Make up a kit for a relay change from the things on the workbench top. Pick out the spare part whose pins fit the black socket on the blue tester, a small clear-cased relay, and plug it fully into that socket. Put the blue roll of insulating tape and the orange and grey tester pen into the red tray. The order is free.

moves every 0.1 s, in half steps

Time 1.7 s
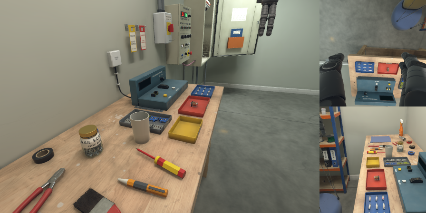C525 R627505465499600500459500409153t500408677i515590678m485590678e729391434

R500496496t500501500i500499500m500499500
R496500496500500502500t500509500i500491500m500491500
R489508493499500506500t500512500i500488500m500488500
R477522490497500514500t500511499i500489499m500489499
R463534488496500522500t500508499i500490499m500490499
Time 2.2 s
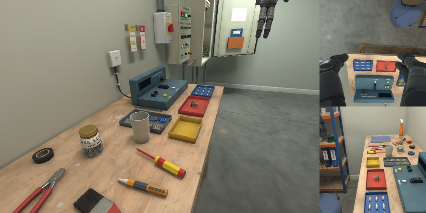C525 R623508464493600499459496409133t500421677i515577678m485577678e731395436

R449546485493500529500t500506500i500489500m500489500
R437556482493500533500t500506500i500488500m500488500
R432562479492500537500t500506500i500488500m500488500
R428562479492502539500t500507500i500488500m500488500e537584516
R428562477490502539500t500508500i500488500m500488500e529568511
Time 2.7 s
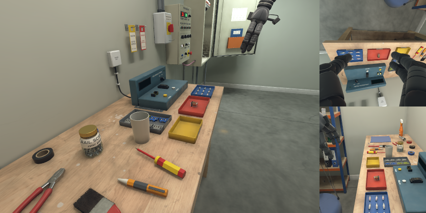C525 R605524460463593492462477410105t500431677i515559678m485559678e740418443

R430562479490500539500t500509500i500488500m500488500
R432562479492500539500t500509500i500488500m500488500
R430564479494500538500t500509500i500488500m500488500
R429564481497502528500t500510500i500488500m500488500
R429562481502502516500t500510500i500488500m500488500
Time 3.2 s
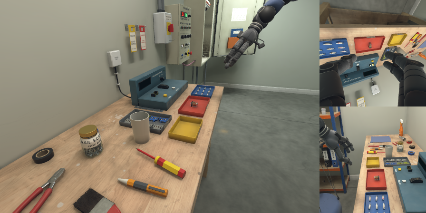C525 R587539456440579487471463412076t500444677i515542678m485542678e740435448

R435554482510500503500t500510500i500495500m500495500
R442546480513500493500t500512500i500495500m500495500
R447540483515500485500t500512500i500496500m500496500
R453538486516500483500t500512500
R455534486516502481500t500504499i500495499m500495499
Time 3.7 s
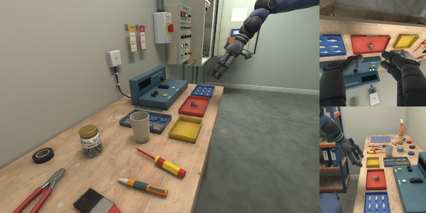C525 R570554452446584496469475408048t500463677i515533678m485533678e725462458

R457532488516502481500t500501500i500499500m500499500
R457534488516500481500t500505499i500497499m500497499
R455538488516500479500t500515497i500491498m500491498
R451540487516502479500t500501500i500501500m500501500e379620505
R449546489514502479500t500497501e381594503
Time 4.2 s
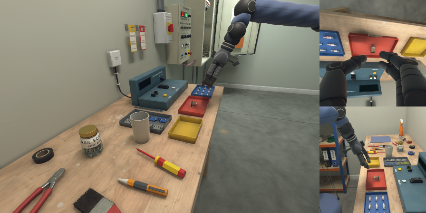C525 R558564450460592506466492406036t500470675i515528677m485528677e700493463

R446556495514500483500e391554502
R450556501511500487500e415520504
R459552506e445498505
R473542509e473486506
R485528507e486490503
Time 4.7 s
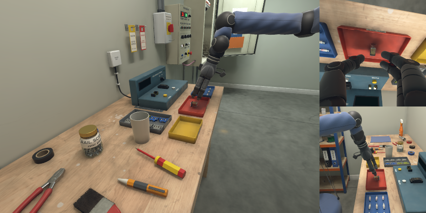C525 R547578452468594511466500406044t500466676i515532678m485532678e680499464

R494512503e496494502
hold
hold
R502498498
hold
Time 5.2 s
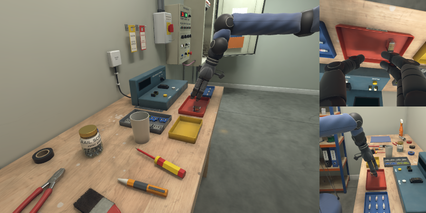C525 R546580452468594511466500406044t500466676i515532678m485532678e679498464

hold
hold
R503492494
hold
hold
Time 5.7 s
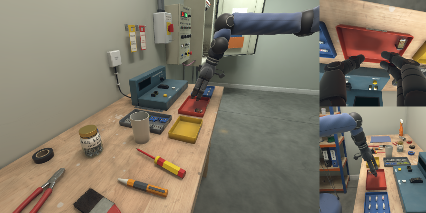C525 R546579452468594512466500406044t500466676i515532678m485532678e680498464

hold
R501498490
R502498478
R504500462
R503500448500498500500
R504502434e484494500
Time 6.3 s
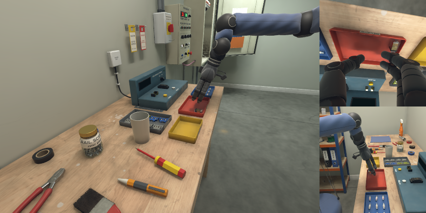C525 R547580445467594511466500406044t500466676i515532678m485532678e678499464

R503502424500498500500e480490502
R503500426500496500500e480498500
R504502438e484496500
R504500456e486490501
R503498472e492490501
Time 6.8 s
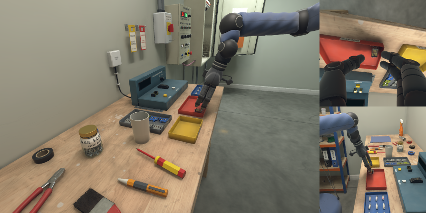C525 R547581429467594511468500405044t500466676i515532678m485532678e673497464

R503498486500500498500e496496502
Re500500500
R500498496
hold
hold
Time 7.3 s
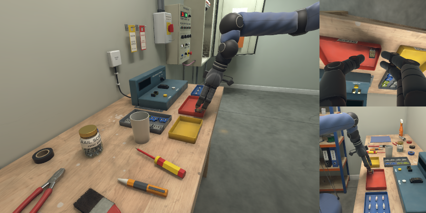C525 R547581428468594511468500405044t500466676i515532678m485532678e671496465

hold
R500496498498500500500t500505500i500496500m500496500
R500498498494500497500
R498502500491498493500t500505500e496486504
R496504502485498489500t500504500i500496500m500496500e484476504
R496506504481500486500t500503500i500496500m500496500e481470506
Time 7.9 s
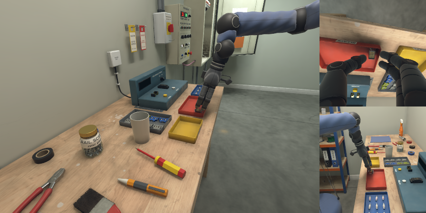C525 R547582428472596504469495405034t500472676i515528678m485528678e670494465

R496508504477500484500t500503499i500498500m500498500e476476504
R496508504476498482500t500512496i500492498m500492498e470476503
R494508503476498482500t500504499i500498500m500498500e466474503
R496508502477500484500t500509497i500493498m500493498e464478501
R496504502481500488500t500494502i500503501m500503501e470478501
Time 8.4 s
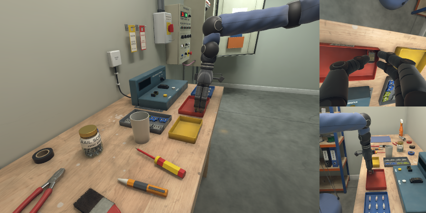C525 R546585429487598484467480408019t500481674i515522677m485522677e661487466

R498502500489500491500
R500500500493500493500t500492503i500504502m500504502e482486500
hold
hold
hold
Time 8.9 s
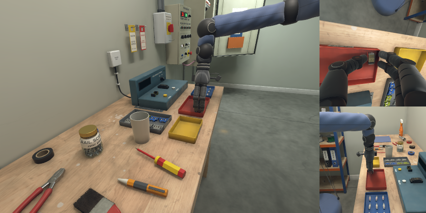C525 R546586430491597477466475409028t500474677i515525678m485525678e658484466

hold
R502500498
R502504500
R502506502
R502504500
R502504498
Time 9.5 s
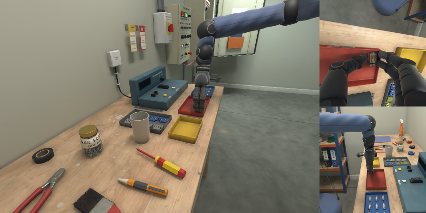C525 R546588430492597477466475409028t500474677i515525678m485525678e658484466

R500504498
R500496498
hold
hold
hold
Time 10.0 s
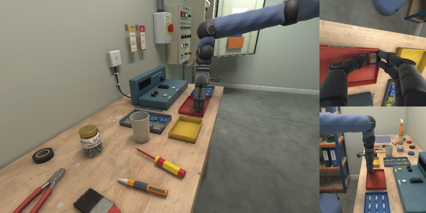C525 R546588431491597477466475409028t500474677i515525678m485525678e658484466

R502496496
hold
Rt500501500i500499500m500499500
Rt500505500i500494500m500495500
R500498498
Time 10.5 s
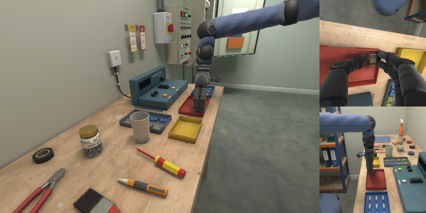C525 R546588430491597477466476409026t500475677i515523678m485523678e658484466

Rt500505500i500494500m500495500
Rt500505500i500494500m500494500
Rt500501500i500494500m500494500
Rt500502499i500497499m500498499
Rt500505498i500495498m500497498
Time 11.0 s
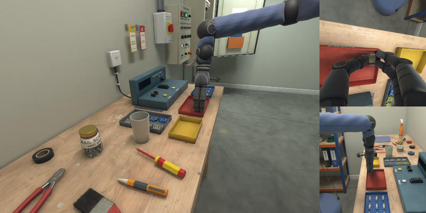C525 R546588430491597477466475409018t500479677i515520679m485518679e658484466

Rt500508497i500494497m500496498
hold
Rm500495498
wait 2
R502498498
R502496502
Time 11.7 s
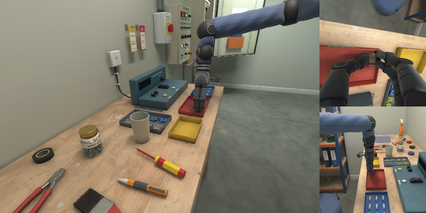C525 R546588431492597477466475409017t500480676i515519678m485519678e658484466

R501496508
R501494514
R502494522
R502496526
R503496530
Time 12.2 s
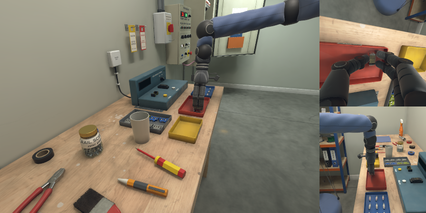C525 R546588436492597477466475409017t500480676i515519678m485519678e659484466

R501496530
R502498526
R502500522
R501498514
R501498506
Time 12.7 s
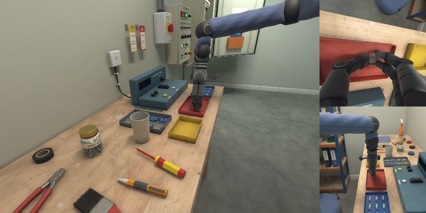C525 R546588443491597477466475409017t500480676i515519678m485519678e660484466

R500498500
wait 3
Rt500503499i500497499m500497499
Rt500499500i500499500m500499500
Rt500498500i500502500m500502500
Rt500497500i500503500m500503500
Rt500497500i500504500m500504500
Rt500494500i500506500m500507500
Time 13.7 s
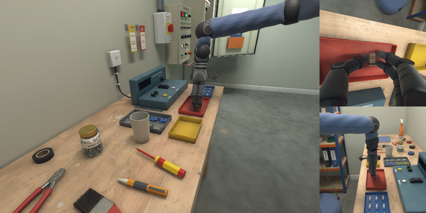C525 R546588443492597477466476409024t500476677i515523678m485522678e660484466

hold
hold
hold
hold
R502498498504500502500
R502498496508500505500
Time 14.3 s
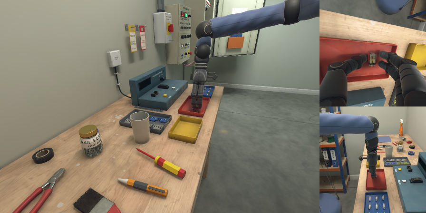C525 R546588443491597479466477409033t500472677i515527678m485527678e660484466

R503500494513500509500
R503500492519502514500
R505502492523504516500
R505502494524504518500
R505502492526502519500
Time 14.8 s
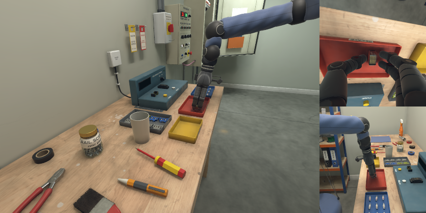C525 R547589443478598497467490406033t500472677i515527678m485527678e668484467

R505502492526502519500
R503502492521502516500
R503502494515502511500
R502500496509502509500
hold
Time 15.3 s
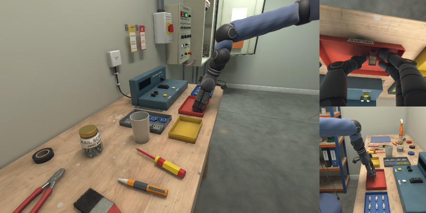C525 R547590442468594512466500406033t500472677i515527678m485527678e674485467

hold
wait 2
Rt500504500i500496500m500495500
Rt500505500i500495500
Rt500505500i500495500m500495500
Rt500505500i500495500m500495500
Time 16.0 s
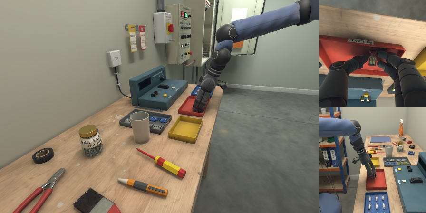C525 R547590442468594511466499406024t500476677i515523678m485523678e674485467

Rt500505500i500495500m500495500
R500496498502500500500t500505500i500495500m500495500
Rt500501500i500499500m500499500
Rt500505498i500497498m500496498
Rt500509496i500494497m500493497
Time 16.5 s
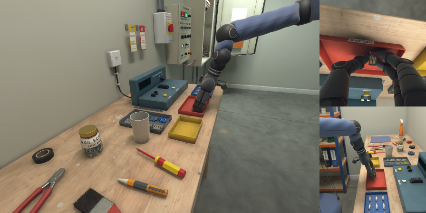C525 R547590442468594512466500406019t500479677i515520678m485520679e674485467

Rt500512495i500491497m500491497
Rt500508497i500494498m500494498
hold
hold
R500492496
R500486498500502498500
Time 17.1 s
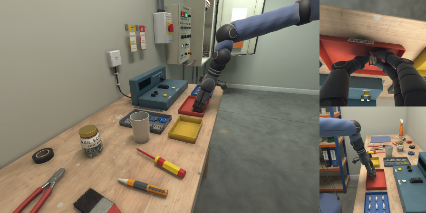C525 R547590442468594512466500406017t500480676i515520678m485519678e674485467

R500480498497506494500e488488503
R498478498495510491500
R498480500491514485500m500493498
R500484500488518481500m500494498
R498486502486522477500m500493498
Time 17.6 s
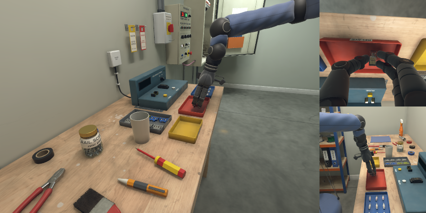C525 R547586443478597508456498410017t500480676i515520678m485519678e667482467

R500490500486524475500t500509496i500493498m500492497e434488496
R498490500484526474500t500510496i500492498e430474495
R498490502484526474500t500511496m500491497e430470493
R500492502484524474500e432472492
R500492502484524474500i500492497e435472490
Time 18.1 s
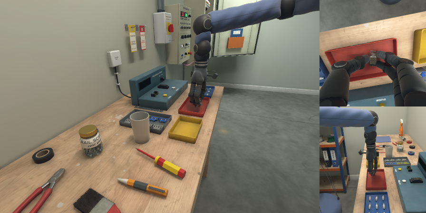C525 R547584443500600496437497423016t500481676i515520678m485519678e650476466

R500492502484524476500t500509497i500493498m500493498e439470490
R498492502482524478500t500510496i500492497m500492497e445470489
R500494502480524480500t500509497i500493498e451480489
R502494504480524482500t500510496i500492497e457484490
R502498504477524484500t500507497i500495498m500494498e459486490
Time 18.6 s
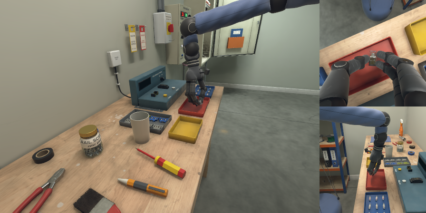C525 R547584444515596477421498439017t500480676i515520678m485519678e638469464

R502496504475524486500e463486490
R502498502475524486500e461494490
R502498502475524486500e459496488
R500498504475524486500e455498484
R502500502475524486500e455504484
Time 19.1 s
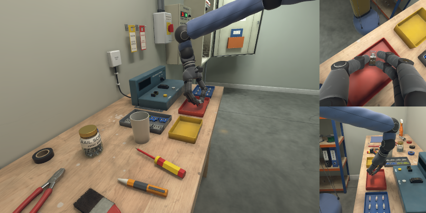C525 R547583445519586452409497459017t500480676i515520678m485519678e629466461

R502500502475524488500t500507498e457506486
R502500502475524490500e461508484
R504502504475524492500e465516487
R506506503474524494500t500508497i500494498e473520489
R506506503472526495500e479522492
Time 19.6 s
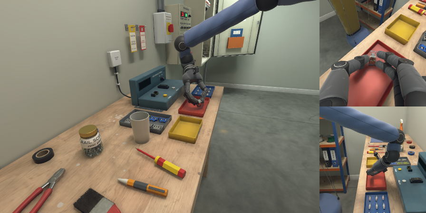C525 R547584446513570430402498480017t500480676i515520678m485519678e623468459

R506504503472526497500e489526493
R506506503472526499500e496534498
R506508501472526499500t500509497i500493498m500493498e504538500
R506508501472526499500t500510496m500492497e508544503
R506506501472524499500t500511496i500492497m500491497e512546499
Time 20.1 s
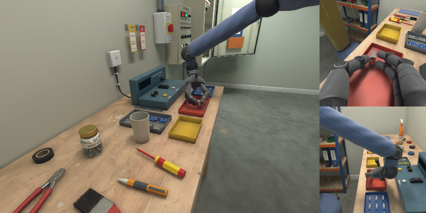C525 R548586448496550414400498503017t500480676i515520678m485519678e627475460

R506506499474522500500
R506504499478520500500
R506502499484516500500
R504500496490510501500t500509497i500494498m500493497
R503498494t500508498m500494498
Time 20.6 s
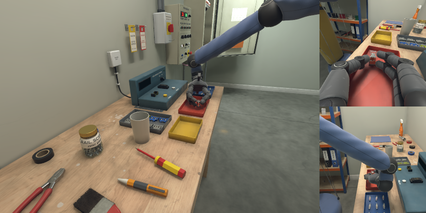C525 R548587448483535408402500518017t500480676i515520677m485519678e633485461

R501498494498502500500t500507498i500495499
hold
hold
hold
hold
hold
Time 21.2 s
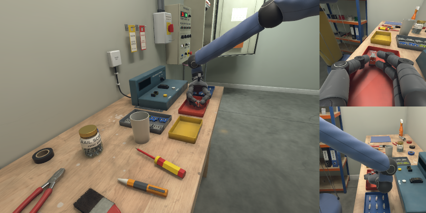C525 R548587448482534408402500519017t500480677i515520678m485519678e633486461

R501496492
hold
R503498492
hold
hold
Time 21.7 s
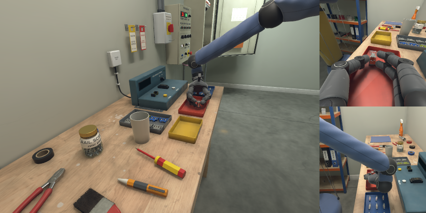C525 R548588448482534408402500519017t500480677i515520678m485519678e634486461

R501500494
R501506494
R501508494
R503508494t500506498i500496499m500496499
R502504496t500502499i500499499m500499499
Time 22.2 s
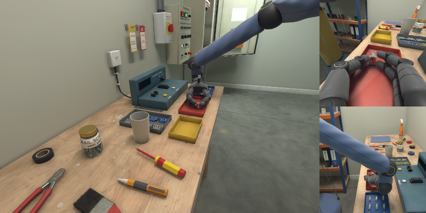C525 R548590447482534407402500519017t500480677i515520678m485519678e633487460

Rt500499500i500501500m500501500
Rt500498500i500502500m500502500
Rt500497500i500503500m500503500
Rt500496500i500504500m500504500
Rt500497500i500502500m500503500
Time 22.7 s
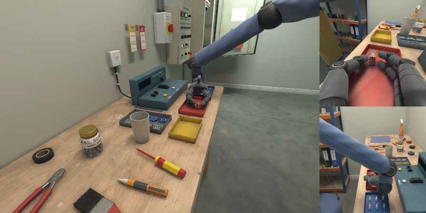C525 R548590448482534408402500519026t500476677i515524678m485523678e632487460

Ri500501500
Rt500496500i500503500m500503500
R503496492504500498500t500496500i500504500m500504500
R501494492510500499500
R501490492516500498500e535490509
R501488490522500496500
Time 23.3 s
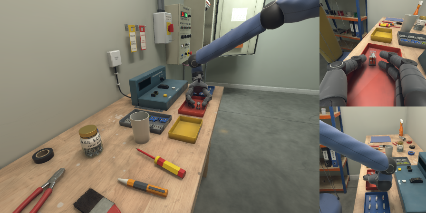C525 R548590447483540410402500519034t500471677i515528678m485527678e638487462

R501484490531500495500
R499484490535500493500
R499484490539500494500
R499486490539500494500
R501488494537500495500
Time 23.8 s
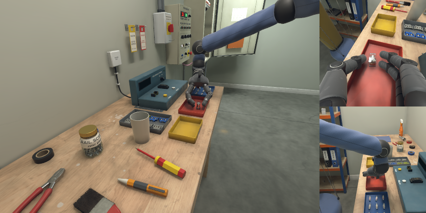C525 R548588446486566426402500519035t500471677i515528678m485528678e653481466

R501492494537500493500
R499492492539500494500
R499492490539500494500
R501492492537500493500
R501492492537500493500
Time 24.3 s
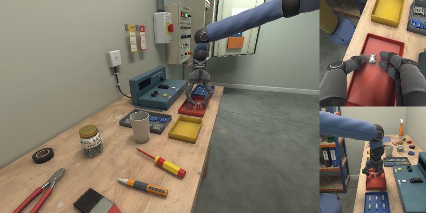C525 R548587445490587452402500519035t500471677i515528678m485528678e658475467

R501494492537500493500e484476500
R501494490537498493500
R499494490537498493500
R499496490539500492500
R499496492539500492500
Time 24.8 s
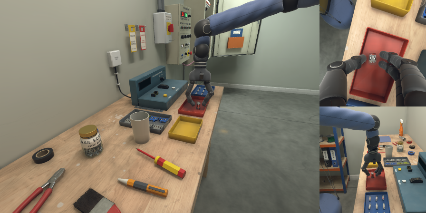C525 R548587444496598483402500519035t500471677i515528678m485528678e653469467

R499498490537498493500
R501500490537498493500e443478491
R501498488537500491500e429460485
R499498488537500491500
R499500488539498492500e408460473
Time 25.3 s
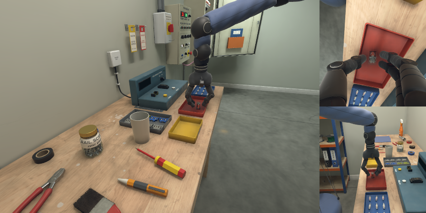C525 R547587444503599515402500519035t500471677i515528678m485528678e638463464

R501502488539498494500e401450466
R501498490539500494500e392448458
R503502490537500491500e384458449
R501502490537500491500e379464440
R501502490533500493500t500499500e385472437
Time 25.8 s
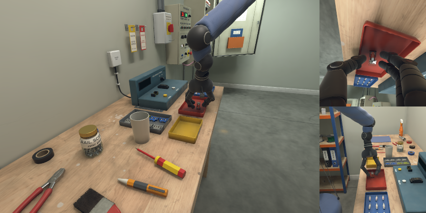C525 R547588443508588547402499518035t500471677i515528678m485528678e611450453

R501500492529500493500e397476438
R503500494521500494500e426490453
R500498496514500497500
R502498496
hold
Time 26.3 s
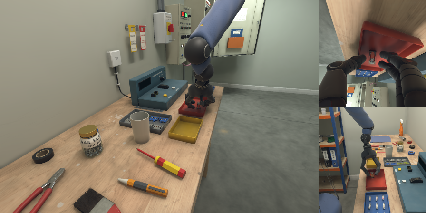C525 R547588443511579561402499518035t500470677i515528678m485528678e594447443

hold
hold
hold
hold
R502498500
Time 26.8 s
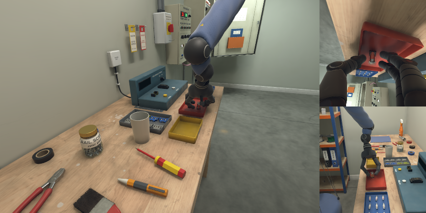C525 R547588442511579561402500518035t500470677i515528678m485528678e594447442

hold
R502496500
R502496498
hold
hold
R502496498t500504499i500497499m500497499
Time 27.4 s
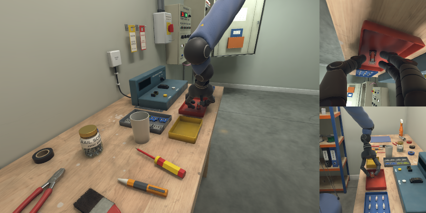C525 R547588443511579561402500518035t500470677i515528678m485528678e594447443

R502494500t500509497i500493498m500493498
Rt500513496i500490497m500490497
Rt500513496i500490497m500490497
Rt500499503i500499502m500499502
Rt500497501i500501501m500502501
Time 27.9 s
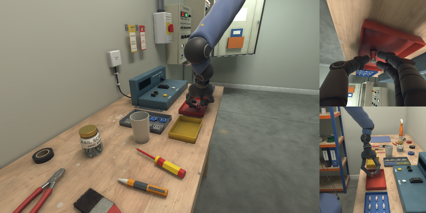C525 R548588443511579561402500518018t500480675i515521676m485521676e595447443

Rt500504499i500497500m500497500
Rt500511495i500492497m500492497
Rt500513496i500490497m500490497
Ri500490497
hold
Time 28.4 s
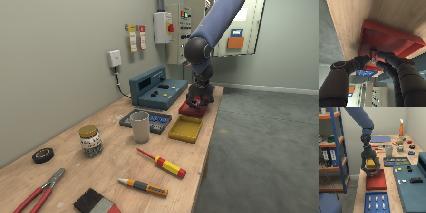C525 R548588443511579561402500518016t500481675i515520677m485520677e595447443

Ri500490497m500490497
Rt500511496
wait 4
R500496496
hold
hold
R500496498
hold
R500492498
R502486498500498500500
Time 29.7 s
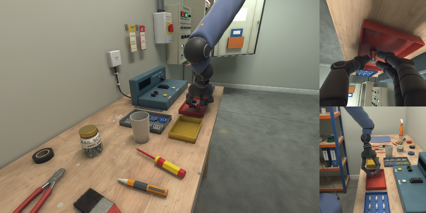C525 R547587443511579561402500518016t500481675i515520677m485520677e595447443

R500474498500496500500e504474498
R498460502500492498500e503460494
R491448507500484498500e522458506
R484446519500478500500e542462520
R477446530500472502500e550466523
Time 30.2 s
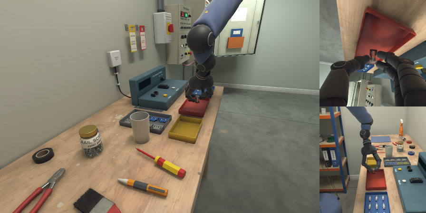C525 R545577446505579561400500507016t500481675i515520677m485520677e599437444

R472448540500466500500
R468452543500464500500
R466452545500462502500
R466458545500462502500e602516552
R463464547500462502500e617546561
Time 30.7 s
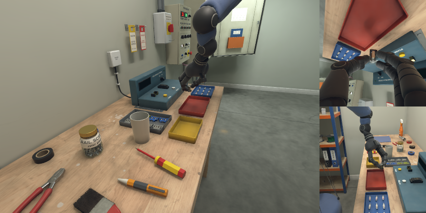C525 R536565457485579560403501475016t500481675i515520677m485520677e619431453

R461474553500462502500e621572562
R458484556500460502500e615578553
R458492558500460502500e612584545
R456494560502460504500e603572534
R456494560502462504500e582548522
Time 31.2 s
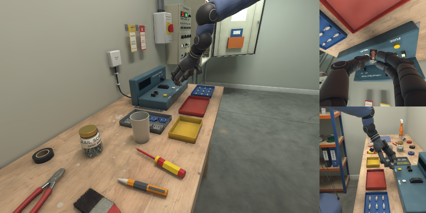C525 R526563471469580552415501447016t500481675i515520677m485520677e645448464

R454494560500462504500e565528514
R452496560500460504500
R454496560500460504500
R454500560500462504500
R456502558500464504500e504514502
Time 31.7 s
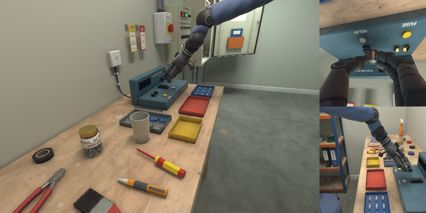C525 R512562489451579537441501419016t500481675i515520677m485519677e655453467

R459508552500468504500e494510499
R464508543500476502500
R473510532500482502500
R482506520500488502500
R493502509
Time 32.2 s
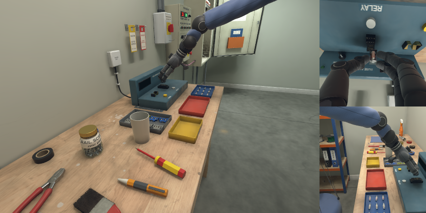C525 R504565500444579526458501409016t500481675i515520677m485519677e652454466

hold
hold
hold
R502498500
R502500502498498502500
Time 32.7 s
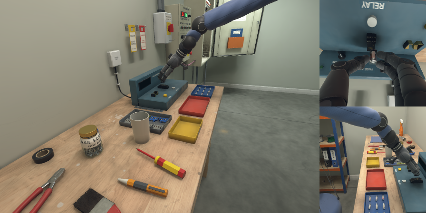C525 R503565501444579526459500409016t500481675i515520677m485519677e652455466

R504502504498496502500
R503502506498494502500
R503500506
R504500504498496502500
R502502502
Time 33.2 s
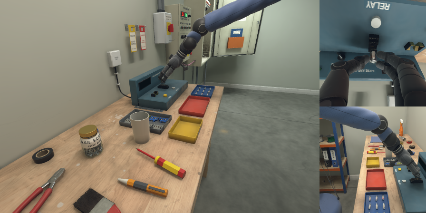C525 R504567503442578522463498407016t500481675i515520677m485519677e653456467

R502504500500498502500
R500506498
R502508498
R500508496
R502508496
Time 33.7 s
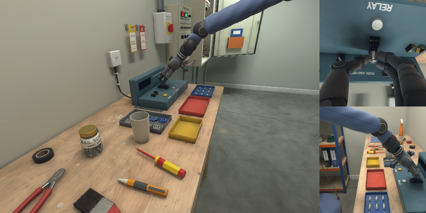C525 R503569503441578521463498407016t500481675i515520677m485520677e653458467

R502494498
R502494498
hold
hold
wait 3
R500494496
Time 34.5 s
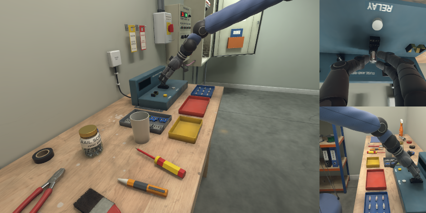C525 R504569503441578521463498407016t500481675i515520677m485520677e653458467

R502492496
R505492494
R507494493
R505500492
R502502496
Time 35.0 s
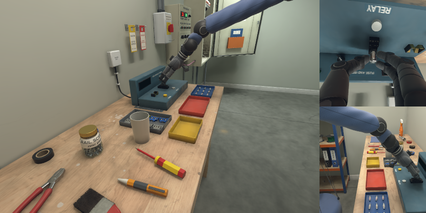C525 R504569502441578521463498407016t500481675i515520677m485520677e655458467

R500504496
R500504496
R502496498
hold
R500496498
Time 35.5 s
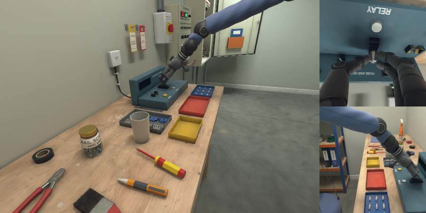C525 R504569502441578521463498407016t500481675i515520677m485520677e654458467

hold
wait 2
Rt500514495i500488496m500488496
R498496496t500518492i500484494m500484494
Rt500519492
R498500498t500520492i500483494m500483494
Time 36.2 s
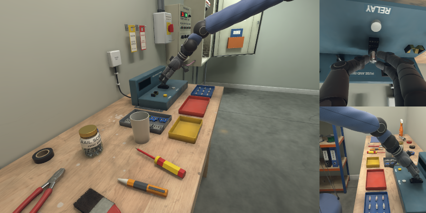C525 R504569502441578521463498407016t500481675i515519677m485519677e654458467

R500504498
R500510498
R500514498
R500518498
R500524498500500498500
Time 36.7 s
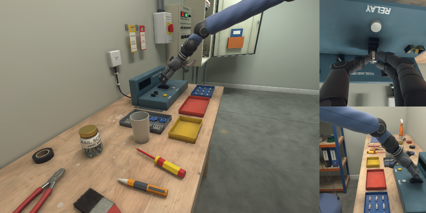C525 R504569502441577521463498407015t500482675i515519677m485519677e654459467

R500528498
R500532498
R500536498
R500498500500500500500
R500498498500500498500
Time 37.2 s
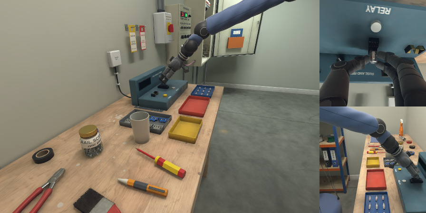C525 R504569502440577522463498407015t500482675i515519677m485519677e654459467

hold
hold
R503498494
hold
R502498496
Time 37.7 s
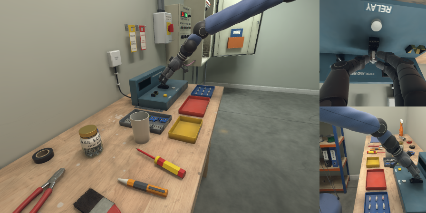C525 R504570502441578522463498407015t500482675i515519677m485519677e654459467

R502494496498500500500
R502490496
R502488496
hold
hold
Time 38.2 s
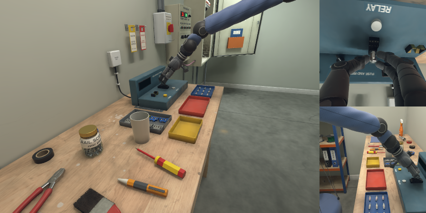C525 R504570502441578521463497407015t500481675i515519678m485519677e654459467

R503492494t500524488i500481492m500481492
R503498494
R502506496t500526488i500479492m500479492
R502514496
R504518496
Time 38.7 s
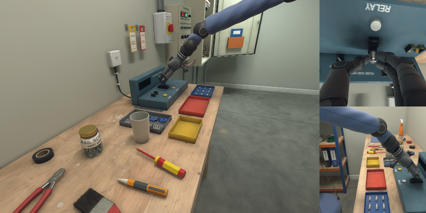C525 R503569502441578522463497407015t500482675i515519677m485519677e654459467

R504522496
R504528498
R504534496
R504536496
R504538496
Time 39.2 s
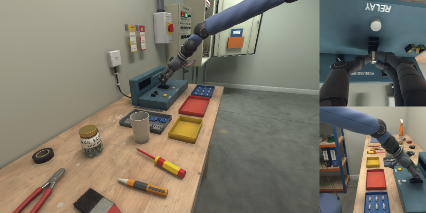C525 R503570502440577522463497407015t500482675i515519677m485519677e654460467

R504540496
hold
R505540494501498494500
hold
hold
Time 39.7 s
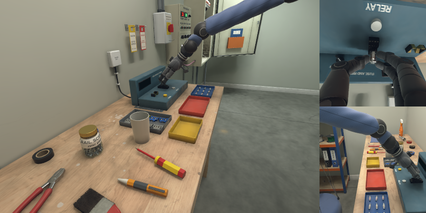C525 R503570502440577521463497407015t500482675i515519677m485518677e653461467

R502512498500500498500
R504522496500500496500
R505520494
R505512494
R504508496
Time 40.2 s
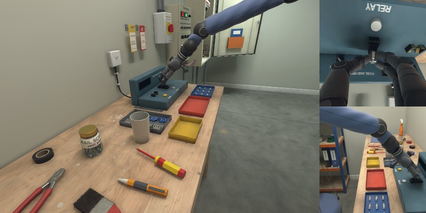C525 R503570502441577521463497407015t500481675i515519677m485518677e654460467

R504502496
hold
hold
R504498496
R504494496
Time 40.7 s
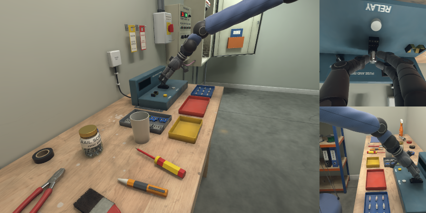C525 R504569502441578521463497407015t500482675i515519678m485519677e654460467

R504492496502500496500
R504490496504502496500
R504492496504502496500
hold
hold
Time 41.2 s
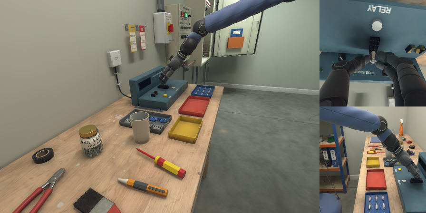C525 R504568502443579524462500407015t500482675i515519678m485519677e654459467

hold
R500498496
hold
R500498496
hold
hold
R502496496
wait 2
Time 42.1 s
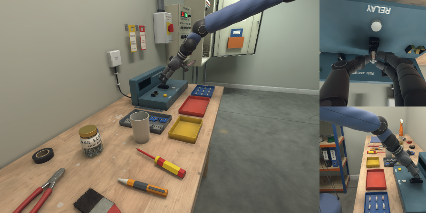C525 R504569502443579524462500407015t500482675i515519678m485519677e654459467

R500500498
R500504498
R500508496
R502510496
R502514496
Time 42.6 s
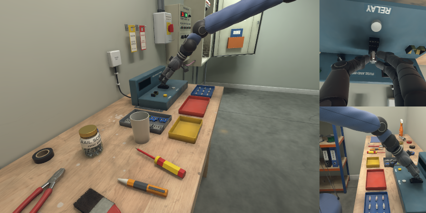C525 R504569502443578524462500407015t500482675i515519678m485519677e653460467

R502520498e484508498
R502524498
R502528496
R502534496
R502538498
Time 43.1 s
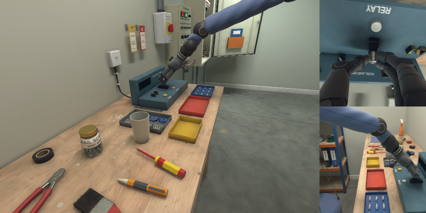C525 R504570502442578524462500407015t500482675i515519677m485519677e653460467

R500498498500500500500
R502498498500500498500
hold
hold
R503496494
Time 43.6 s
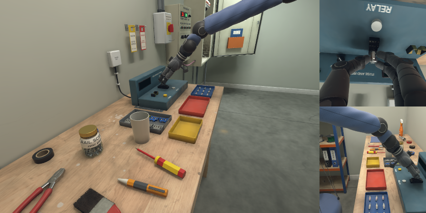C525 R503570502442578524462500407014t500482675i515519678m485519677e653460467

hold
R504496496500500498500
R504492496
R504488496
hold
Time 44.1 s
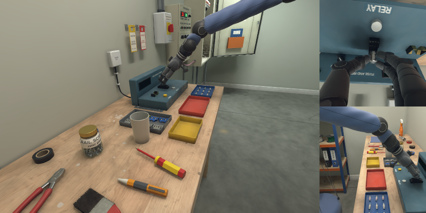C525 R504570502443579524462501407015t500482676i515519678m485519678e653459467

hold
R504498496
R502506496
R504514496
R504522496
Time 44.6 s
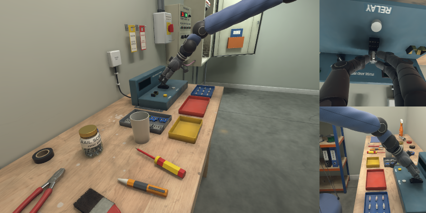C525 R504570502442578524462501408015t500482676i515519678m485519678e653460467

R504528496
R504532496
R506532497
R506536497e482512498
hold
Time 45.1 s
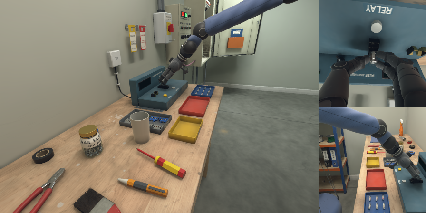C525 R504571502442578524462500408015t500482675i515519678m485519677e652461467

hold
hold
R507526495
R506516497
R506506497
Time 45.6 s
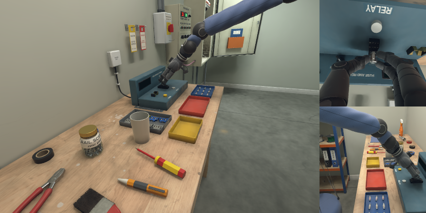C525 R503571502442578524462500408015t500482675i515519678m485519677e652460467

R504498496
R505492494
R505490494
R502490496
hold
hold
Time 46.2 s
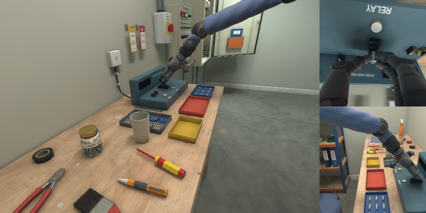C525 R504571502443579524462500408015t500481676i515519678m485519678e653460467

Rt500513494i500489496m500489496
Rt500500499i500499500m500499500
Rt500499500i500501500m500501500
Rt500498500i500503500m500503500
Rt500497500i500504500m500504500
R502494496t500494500i500506500m500506500
hold
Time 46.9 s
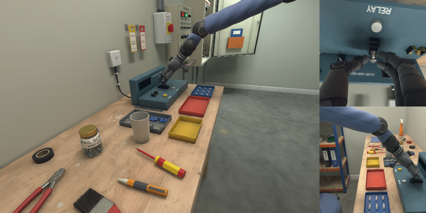C525 R504570502443579524462501408025t500476676i515524678m485524678e653460467

Rt500496501
hold
hold
Rt500499500
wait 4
R502494500
hold
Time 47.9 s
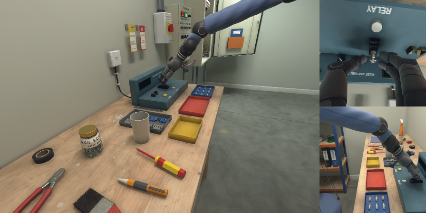C525 R504570502443579524462501407033t500472677i515527679m485527678e653460467

hold
hold
R500488496
R501476494
R497462488
R492456475498500498500t500496500i500503500m500504500e488478497
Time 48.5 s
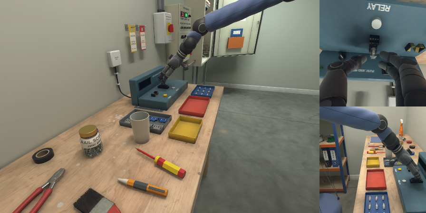C525 R504566502443579524462501408033t500472677i515527679m485527678e654458467

R482456454497500494500t500488500i500512500m500512500
R474460435497500492500t500480500i500520500m500520500
R466476416497500490500t500478500i500522500m500523500
R459486402497500490500e429488485
R458494396495502487500e421488480
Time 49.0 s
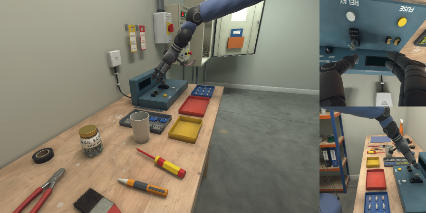C525 R496558484448583522462500407080t500448677i515550679m485551678e644452465

R460496396495502487500e420484476
R460496394495502487500m500501500e416488474
R460494396495500489500e414488472
R458496394495500489500
R460498396495500487500
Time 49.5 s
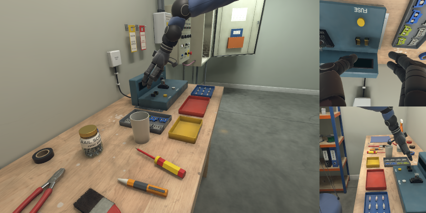C525 R485558458457588518461500408085t500445677i515553679m485553678e624448458

R458496396495502487500
R456496397495502487500e410494455
R451498399495500487500e404496449
R445496406495500489500e401498442
R434498413495500489500
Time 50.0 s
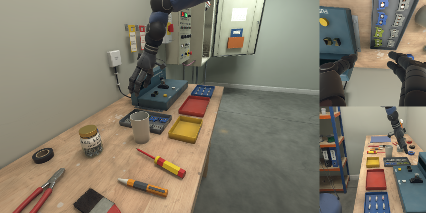C525 R472559432466593515460500408085t500445677i515553679m485553678e600446447

R425496421495502489500
R419496426495502487500
R416496430497502490500e392510409
R414498430497500490500e393512399
R414500430495500489500e396520392
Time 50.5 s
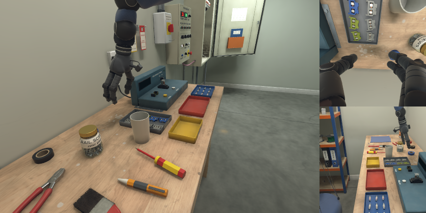C525 R450558413476597511459500409085t500445677i515553679m485553678e573447425

R416504430495502489500
R422510436497502492500
R429530441499500492500
R440550450499500494500
R452568457498502496500
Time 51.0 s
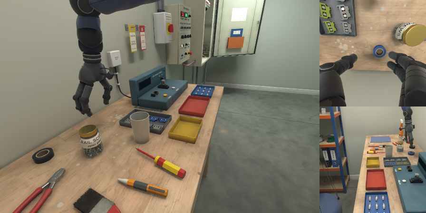C525 R431563399484599507458500409085t500445677i515553679m485553678e550457395

R465580467500502496500
R476578478500500498500
R485568485
R497546494
R503526494
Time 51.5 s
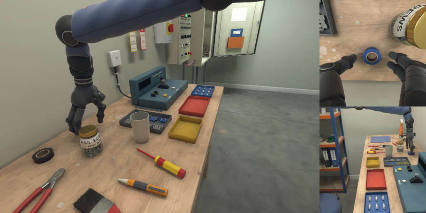C525 R422583393488599505458499409085t500445677i515553679m485553678e541474374

R504508498
hold
R506498497
hold
Rt500504500i500496500m500496500
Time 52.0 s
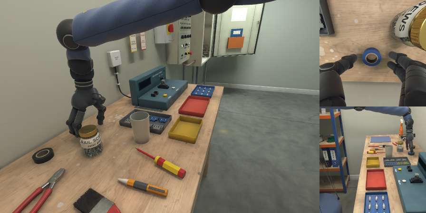C525 R422584393487599506458500409086t500445677i515553679m485553678e541475373

R506502501500500498500t500505500m500495500e488522455
R504506502i500496500e485530442
R502506500t500501500i500500499m500499500e487538443
R504508502t500504499i500497499m500497499
R506510503t500501500i500499500m500499500
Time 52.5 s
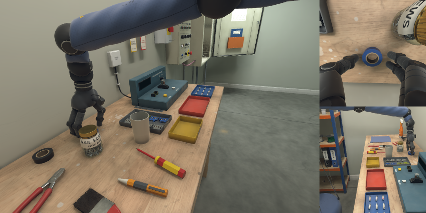C525 R421586394488599505458500409076t500450677i515549678m485549678e539479366

R506506503502502500500t500505500i500496500m500496500
R506504501t500501500i500499500m500499500
R506506499i500499500e500518484
R508508497t500499500e500510498
R510508499e502512500
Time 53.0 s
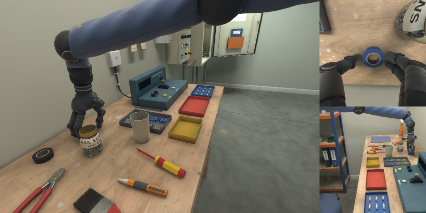C525 R420588395488599506457500410071t500453676i515546678m485547678e538483361

R511510495e501518494
R509494495e499512490
R510494497
hold
hold
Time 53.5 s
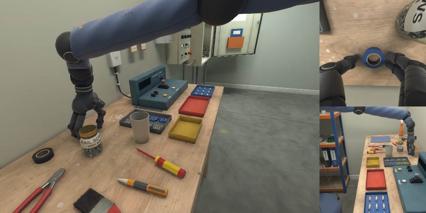C525 R420589395488599506457500410072t500452677i515546678m485547678e538483361

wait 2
Rt500501500i500499500m500499500
R511496495500500500500t500505500i500495500m500495500
hold
Rt500505500i500495500m500495500
Rt500505500i500495500m500495500
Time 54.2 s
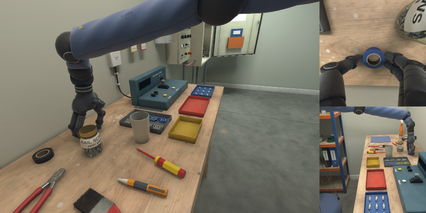C525 R420589395488599506457500410062t500458677i515542678m485542678e538483361

Rt500505500i500495500m500495500
Rt500505500i500495500m500495500
Rt500501500i500495500m500499500
Rt500502500i500498500m500498500
Rt500507498i500496499m500496499
Rt500511498i500494499m500493499
Ri500493499m500492499
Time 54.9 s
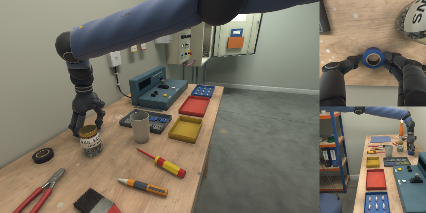C525 R420589395488599506457500410055t500461676i515538678m485539678e538483361

Rt500510498i500492499
Rm500491498
hold
Rt500510498i500492498
R508488497
R508478497
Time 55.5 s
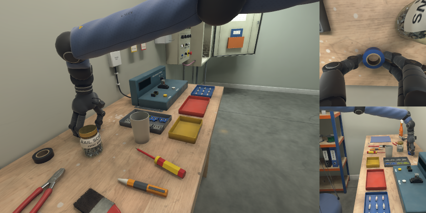C525 R420589395488599506457500410054t500462676i515538678m485538678e538483361

R512460497
R518442500
R526418506
R535404511500502500500
R548402521
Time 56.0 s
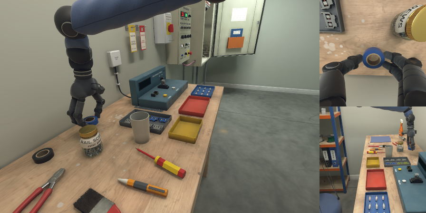C525 R423573396487599507457501410054t500462676i515538678m485538678e543466380

R560412526498504498500
R571434533498504498500
R583456538498506498500
R594476545498506498500e567472601
R600490550498506498500e573478597
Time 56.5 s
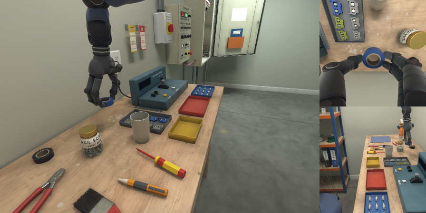C525 R443558405487599507453500412054t500462676i515538678m485538678e560450410

R604496550498508498500
R604498550498508498500
R604496550500508498500
R604498552500506498500
R604498550498506498500e582498570
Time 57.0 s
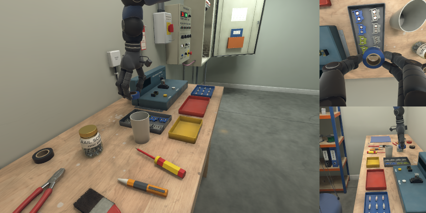C525 R467558417487599508448500415054t500462676i515538678m485538678e583446434

R606498552498508498500e582496564
R604498550500508498500
R606498552500508498500
R604498550500508498500
R604498552500506498500
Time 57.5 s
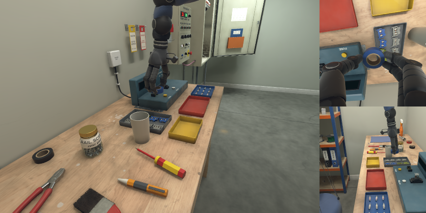C525 R494558431488599509442500418054t500462676i515538678m485538678e608445451

R604498550498506498500e592502545
R602496550498508498500e591498539
R600494550500508498500
R602496550500506498500
R602496548500506500500
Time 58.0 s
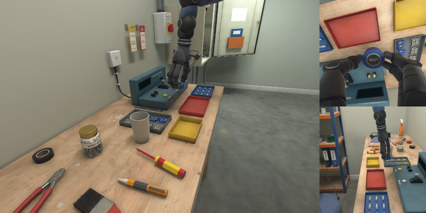C525 R524558446489599509437500423054t500462676i515538678m485538678e635446462

R602500550500508500500
R596512547500508498500e590516521
R587528540500506498500e579520516
R571550533500504498500e561528512
R560570528500504498500e545534508
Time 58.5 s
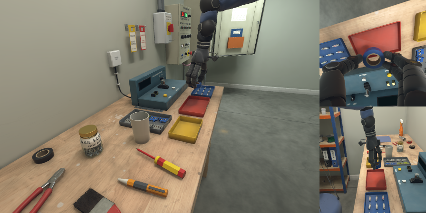C525 R546563457489599509433500426054t500462676i515538678m485538678e659450467

R544576520e528532505
R531572511502502500500
R520552506502502500500
R508532499
R502514496
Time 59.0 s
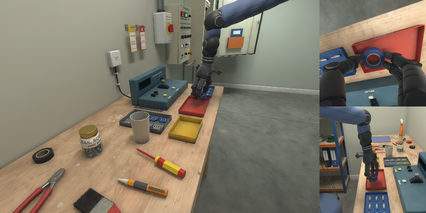C525 R555582461490599510431500428054t500462676i515538678m485538678e663457468

R500502496
R500496498
hold
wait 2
R502500496
R503506494
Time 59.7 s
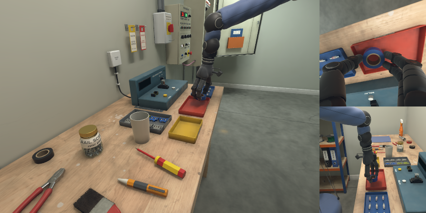C525 R555583461490599510431500427054t500462676i515538678m485538678e663457468

R505514492500502502500
R505520492
R505524494
R503522494
R503516494500502500500
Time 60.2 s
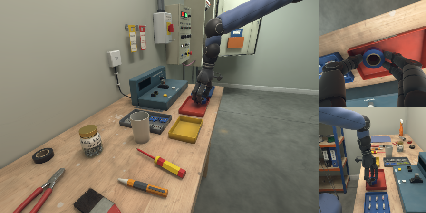C525 R556589460489599510431500428054t500462676i515538678m485538678e662460468

R502510496t500508498i500494499m500494499
R500504498500500500500t500503500i500498500m500498500
Rt500499500i500501500m500501500
Rt500498500i500502500m500502500
R502494496t500497500i500503500m500503500
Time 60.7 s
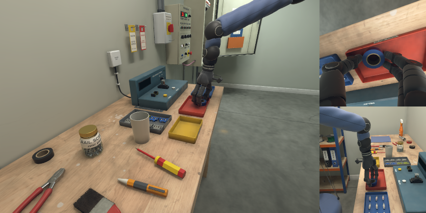C525 R556591460490599510430500428057t500460677i515539678m485540678e662461468

Rt500496500i500504500m500504500
Rt500495500i500504500m500504500
hold
R500498498
hold
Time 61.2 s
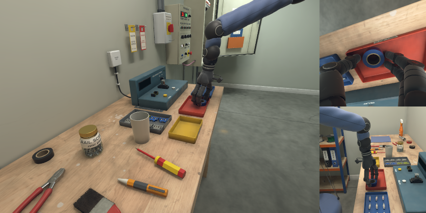C525 R556590460490599510430500428066t500455677i515543678m485544678e662461468

hold
hold
R502486496
R500474496e504490500
R499454494e504482500
R495438489t500504500i500496500m500496500e506478501
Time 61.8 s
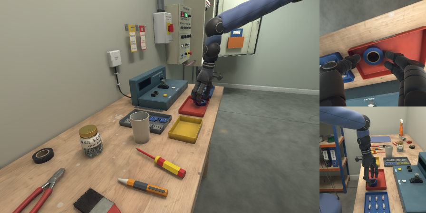C525 R556586460490599510430500428067t500455677i515543678m485544678e663459468

R492418479500498500500t500511500i500489500m500489500e500472498
R487408471t500503500i500498500m500498500
R480406460498496498500t500502500i500498500m500498500
R473414447498494496500t500501500i500499500m500499500
R466434433498494496500t500506499i500495499m500495499e449468491
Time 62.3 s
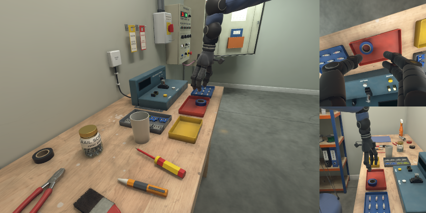C525 R551564452489599509432499426055t500461677i515538678m485538678e661451467

R459454422498494498500t500503500i500497500m500497500e437474488
R454476411498492498500t500501500i500499500m500499500e429484487
R451488403498490498500t500504499i500497500m500497500e419492484
R449496399498490496500t500502500m500497500e410490479
R450498397498490496500t500503500i500498500m500498500e410494477
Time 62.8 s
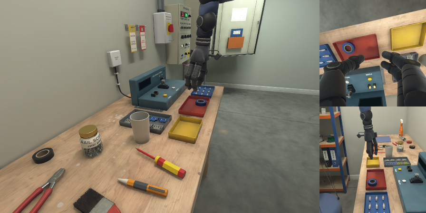C525 R539558429491599507438500422045t500466676i515533678m485534678e641445463

R450498397496490498500t500500501m500499500e412480472
R452496397496492498500e409464463
R451496399498492498500t500499500e409472461
R449496399498490498500e413488462
R449498399496490498500e415500460
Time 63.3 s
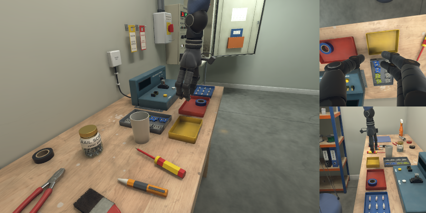C525 R525558403493600505445501417045t500466677i515533678m485533678e616438453

R449496399496490498500e418502458
R449496401498490498500e414504452
R449496399498490498500e415504448
R452498397498492498500e419504446
R449496399498492500500e421506442
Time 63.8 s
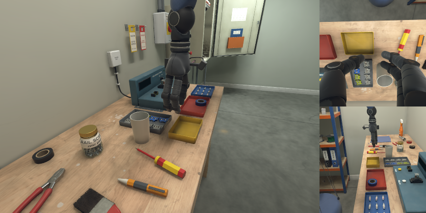C525 R511558377496600503452501412045t500466677i515533678m485533678e592438440

R449498399498490500500e422502436
R449498399498490498500e421474422
R451498399498490498500e423474418
R450496397498490498500e429490423
R453504401498492498500e434512429
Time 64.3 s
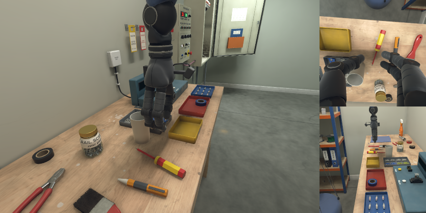C525 R497558351498600502460501408045t500466676i515533678m485533678e571434419

R456512409498492498500e440518432
R460530418498492500500e444528434
R465548426498494500500e449540441
R474570439498494500500e456556452
R480582454e462560456
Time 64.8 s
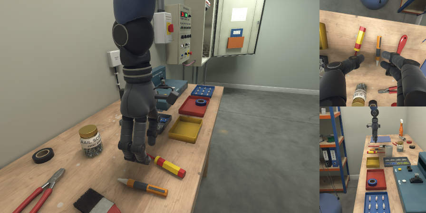C525 R486568331500600500466500406045t500466676i515533678m485533678e556441402

R487580469500498500500e473558469
R490564477
R497544488500498502500
R501526494
hold
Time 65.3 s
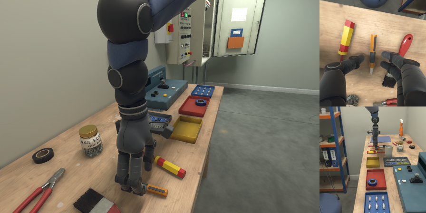C525 R483584326500600500467500405045t500466676i515533678m485533678e551452396

R502502496
hold
hold
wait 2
R500498500
hold
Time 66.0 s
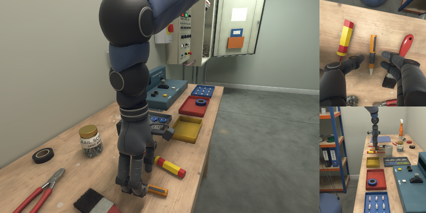C525 R483585326500600500467500405045t500466676i515533678m485533678e551452396

hold
hold
R500500498t500505500i500496500m500496500
R498504498
R496506500t500505500i500496500m500496500
R494508499t500504500i500496500m500496500
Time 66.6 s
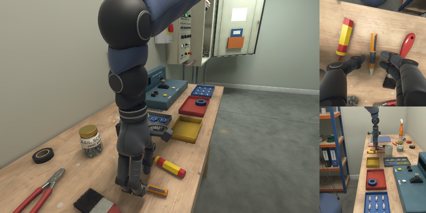C525 R482586327500600500467500405035t500471676i515529678m485529678e551453396

R494508499t500502500i500499500m500499500
R494508499i500498500m500499500
R494506501t500502500m500499500
R496506500t500506498i500496499m500496499
R500508498t500501500i500499500m500499500
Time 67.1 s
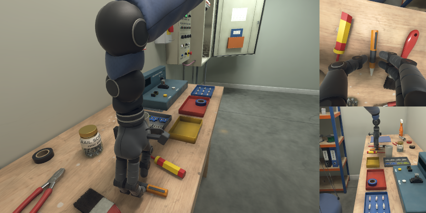C525 R481588328500600500467500405027t500476676i515525677m485526677e550455395

R502510496t500498501m500499501
R502510498t500497501m500500501
R500508498
R500508498
R500510496
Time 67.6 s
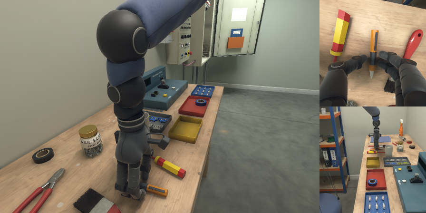C525 R481592328500600500467500405030t500473677i515526678m485526678e550457395

R502510498
R502510498
R500498498
hold
R500498498
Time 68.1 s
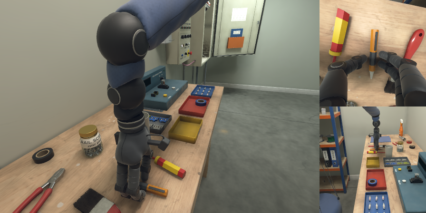C525 R481592328500600500467500405030t500473676i515526678m485526678e550458395

hold
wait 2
Rt500504500i500496500m500495500
hold
Rt500505500i500496500m500495500
Rt500504500i500496500m500495500
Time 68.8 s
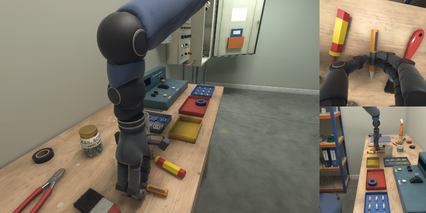C525 R481592328500600500467500405022t500477676i515522678m485521678e550458395

Rt500504500i500496500m500495500
Rt500504500i500496500m500495500
Rt500499500i500496500m500499499
Rt500501500i500501500m500499499
Rt500504498i500498499m500496498
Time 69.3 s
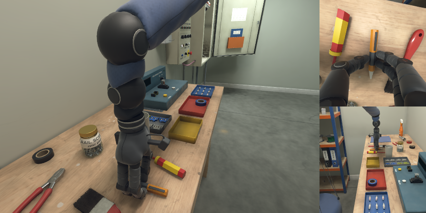C525 R481592328500600500467500405017t500479677i515518678m485518678e550458395

Rt500508497i500496498m500493498
Rt500511497i500493498m500492498
Rt500510497
Rt500509497
hold
Rm500492497
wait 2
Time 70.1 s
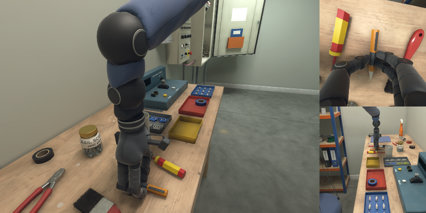C525 R481592328500600500467500405014t500481676i515518678m485517678e550458395

R502488498
R502476498
R502454502
R505434507500496500500
R508414517500492498500e516446520
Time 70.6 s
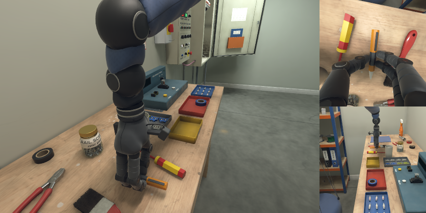C525 R481584328499600500468500405014t500481676i515518678m485517678e552453397

R514404525500490498500e522430522
R519404534500486500500
R524412544500480500500
R529430559500476498500
R533452571500472498500
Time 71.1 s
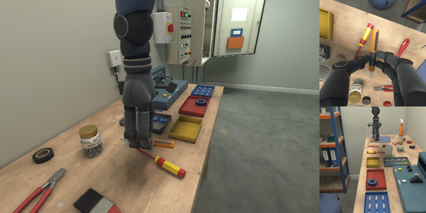C525 R487561339499600500483500401014t500481676i515518678m485517678e561436407

R541476580500468498500e549470555
R542488586500464500500e553474557
R546496591500462500500e557482560
R548498591500462500500e561484560
R548498591500464498500
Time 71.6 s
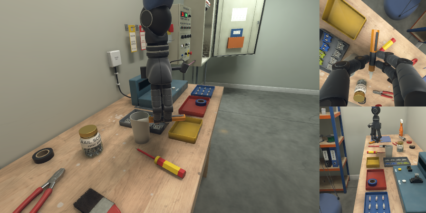C525 R498559363500600500515500401014t500481676i515518678m485517678e576428423

R546496591500464500500
R546498591500462500500
R546498591502462500500e562488548
R544496591502464500500e560484542
R546496591502464500500e564494544
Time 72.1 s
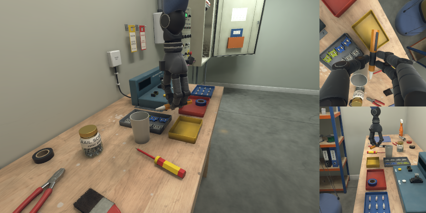C525 R511559387500600500548500412014t500481676i515518678m485517678e594425437

R546496591500464500500e571522555
R545496593500462500500e573526555
R547498593500462500500e570512545
R546496591502462500500e565506536
R546496589502464500500e568526541
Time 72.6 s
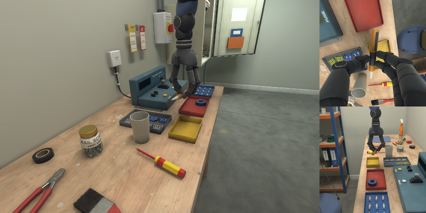C525 R523558412500600500575500433014t500481676i515518678m485517678e614427449

R546496591502464500500e572530541
R548500591500464500500e567518533
R544508587500464500500
R539522578502468500500e548530525
R536540570502472500500e542552526
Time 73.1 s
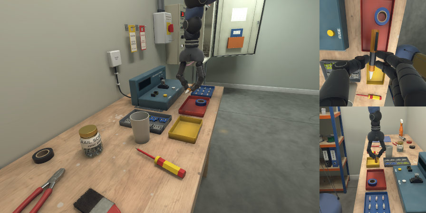C525 R535561435500600500592500461014t500481676i515518678m485517678e631432458

R531564557502476500500i500493497m500493498
R526578545502480500500
R519576532502486500500e509562513
R512564521502492500500e511564513
R507544509
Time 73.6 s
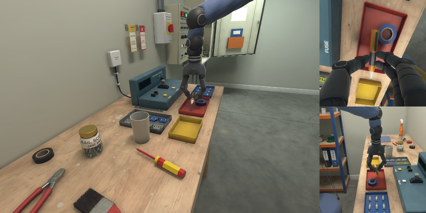C525 R541580447501600500597499476014t500481676i515518677m485517678e636447462

R504524500
R502508496
R502502496500498502500
hold
hold
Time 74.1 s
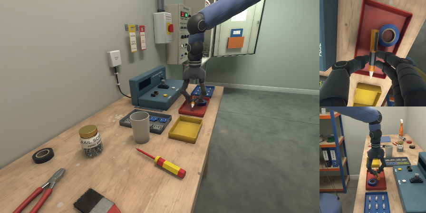C525 R541584448500600500597500477014t500481676i515518677m485517678e637450463

R500496498
hold
hold
R500494496
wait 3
R500500498
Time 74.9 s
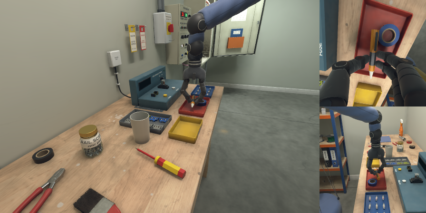C525 R541583448500600500597500477014t500481676i515518677m485517678e637449463

R498506500
R498512502500502500500
R498518502
R500520502
R500520502
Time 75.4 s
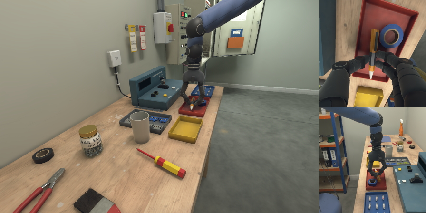C525 R540588449500600500597500476014t500481676i515518677m485517678e635452462

R500514500
R500508498
hold
hold
hold
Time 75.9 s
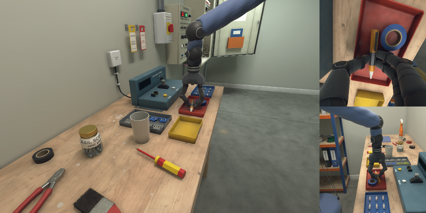C525 R540591449500600500597500476014t500481676i515518677m485517678e634453462

Rt500504498i500497499m500496499
Rt500499500i500499500m500499500
Rt500499500i500501500m500502500
Rt500498500i500503500m500503500
Rt500497500i500504500m500504500
Rt500495500i500505500m500506500
hold
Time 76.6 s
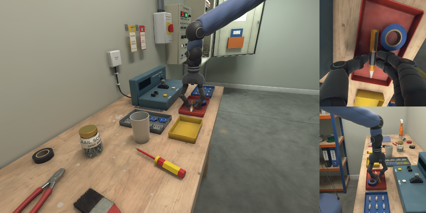C525 R540591449500600500597500476023t500476677i515522678m485522679e634453462

hold
hold
hold
R500494496
R500486498
R502472498
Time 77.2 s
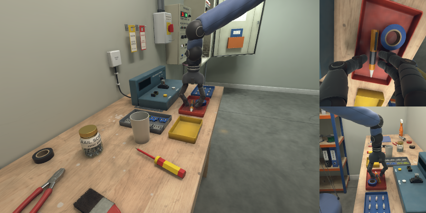C525 R540589449500600500597500476028t500474677i515524678m485525679e635453462

R504458496e502478498
R507442495e508470499
R513426493e520472502
R521416490e532474505
R527414487e532470503
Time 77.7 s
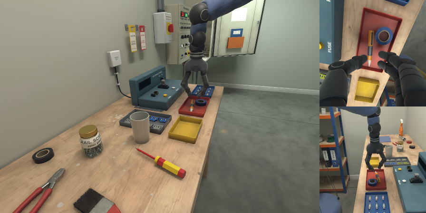C525 R543572448499600500597501476028t500474677i515524678m485525679e641445463

R530422485500500498500
R528432485
R521448488
R515466491
R509478493
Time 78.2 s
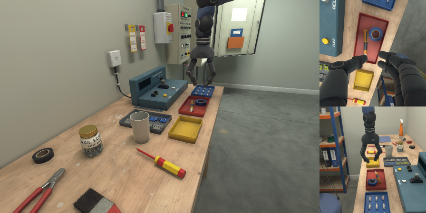C525 R549559445500600500597500476028t500474677i515524678m485525679e649439464

hold
hold
hold
hold
hold
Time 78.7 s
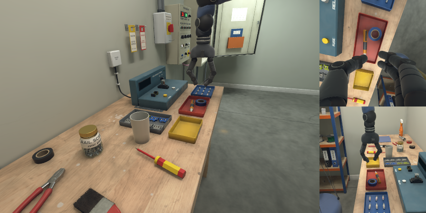C525 R549558445500600500597500476028t500474677i515524678m485525679e649439464

hold
hold
hold
hold
hold
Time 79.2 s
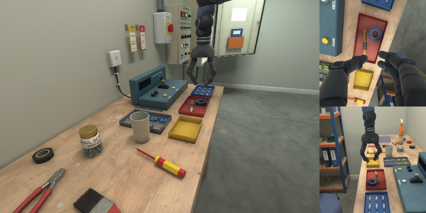C525 R549558445500600500597500476028t500474677i515524678m485525679e649439464

done
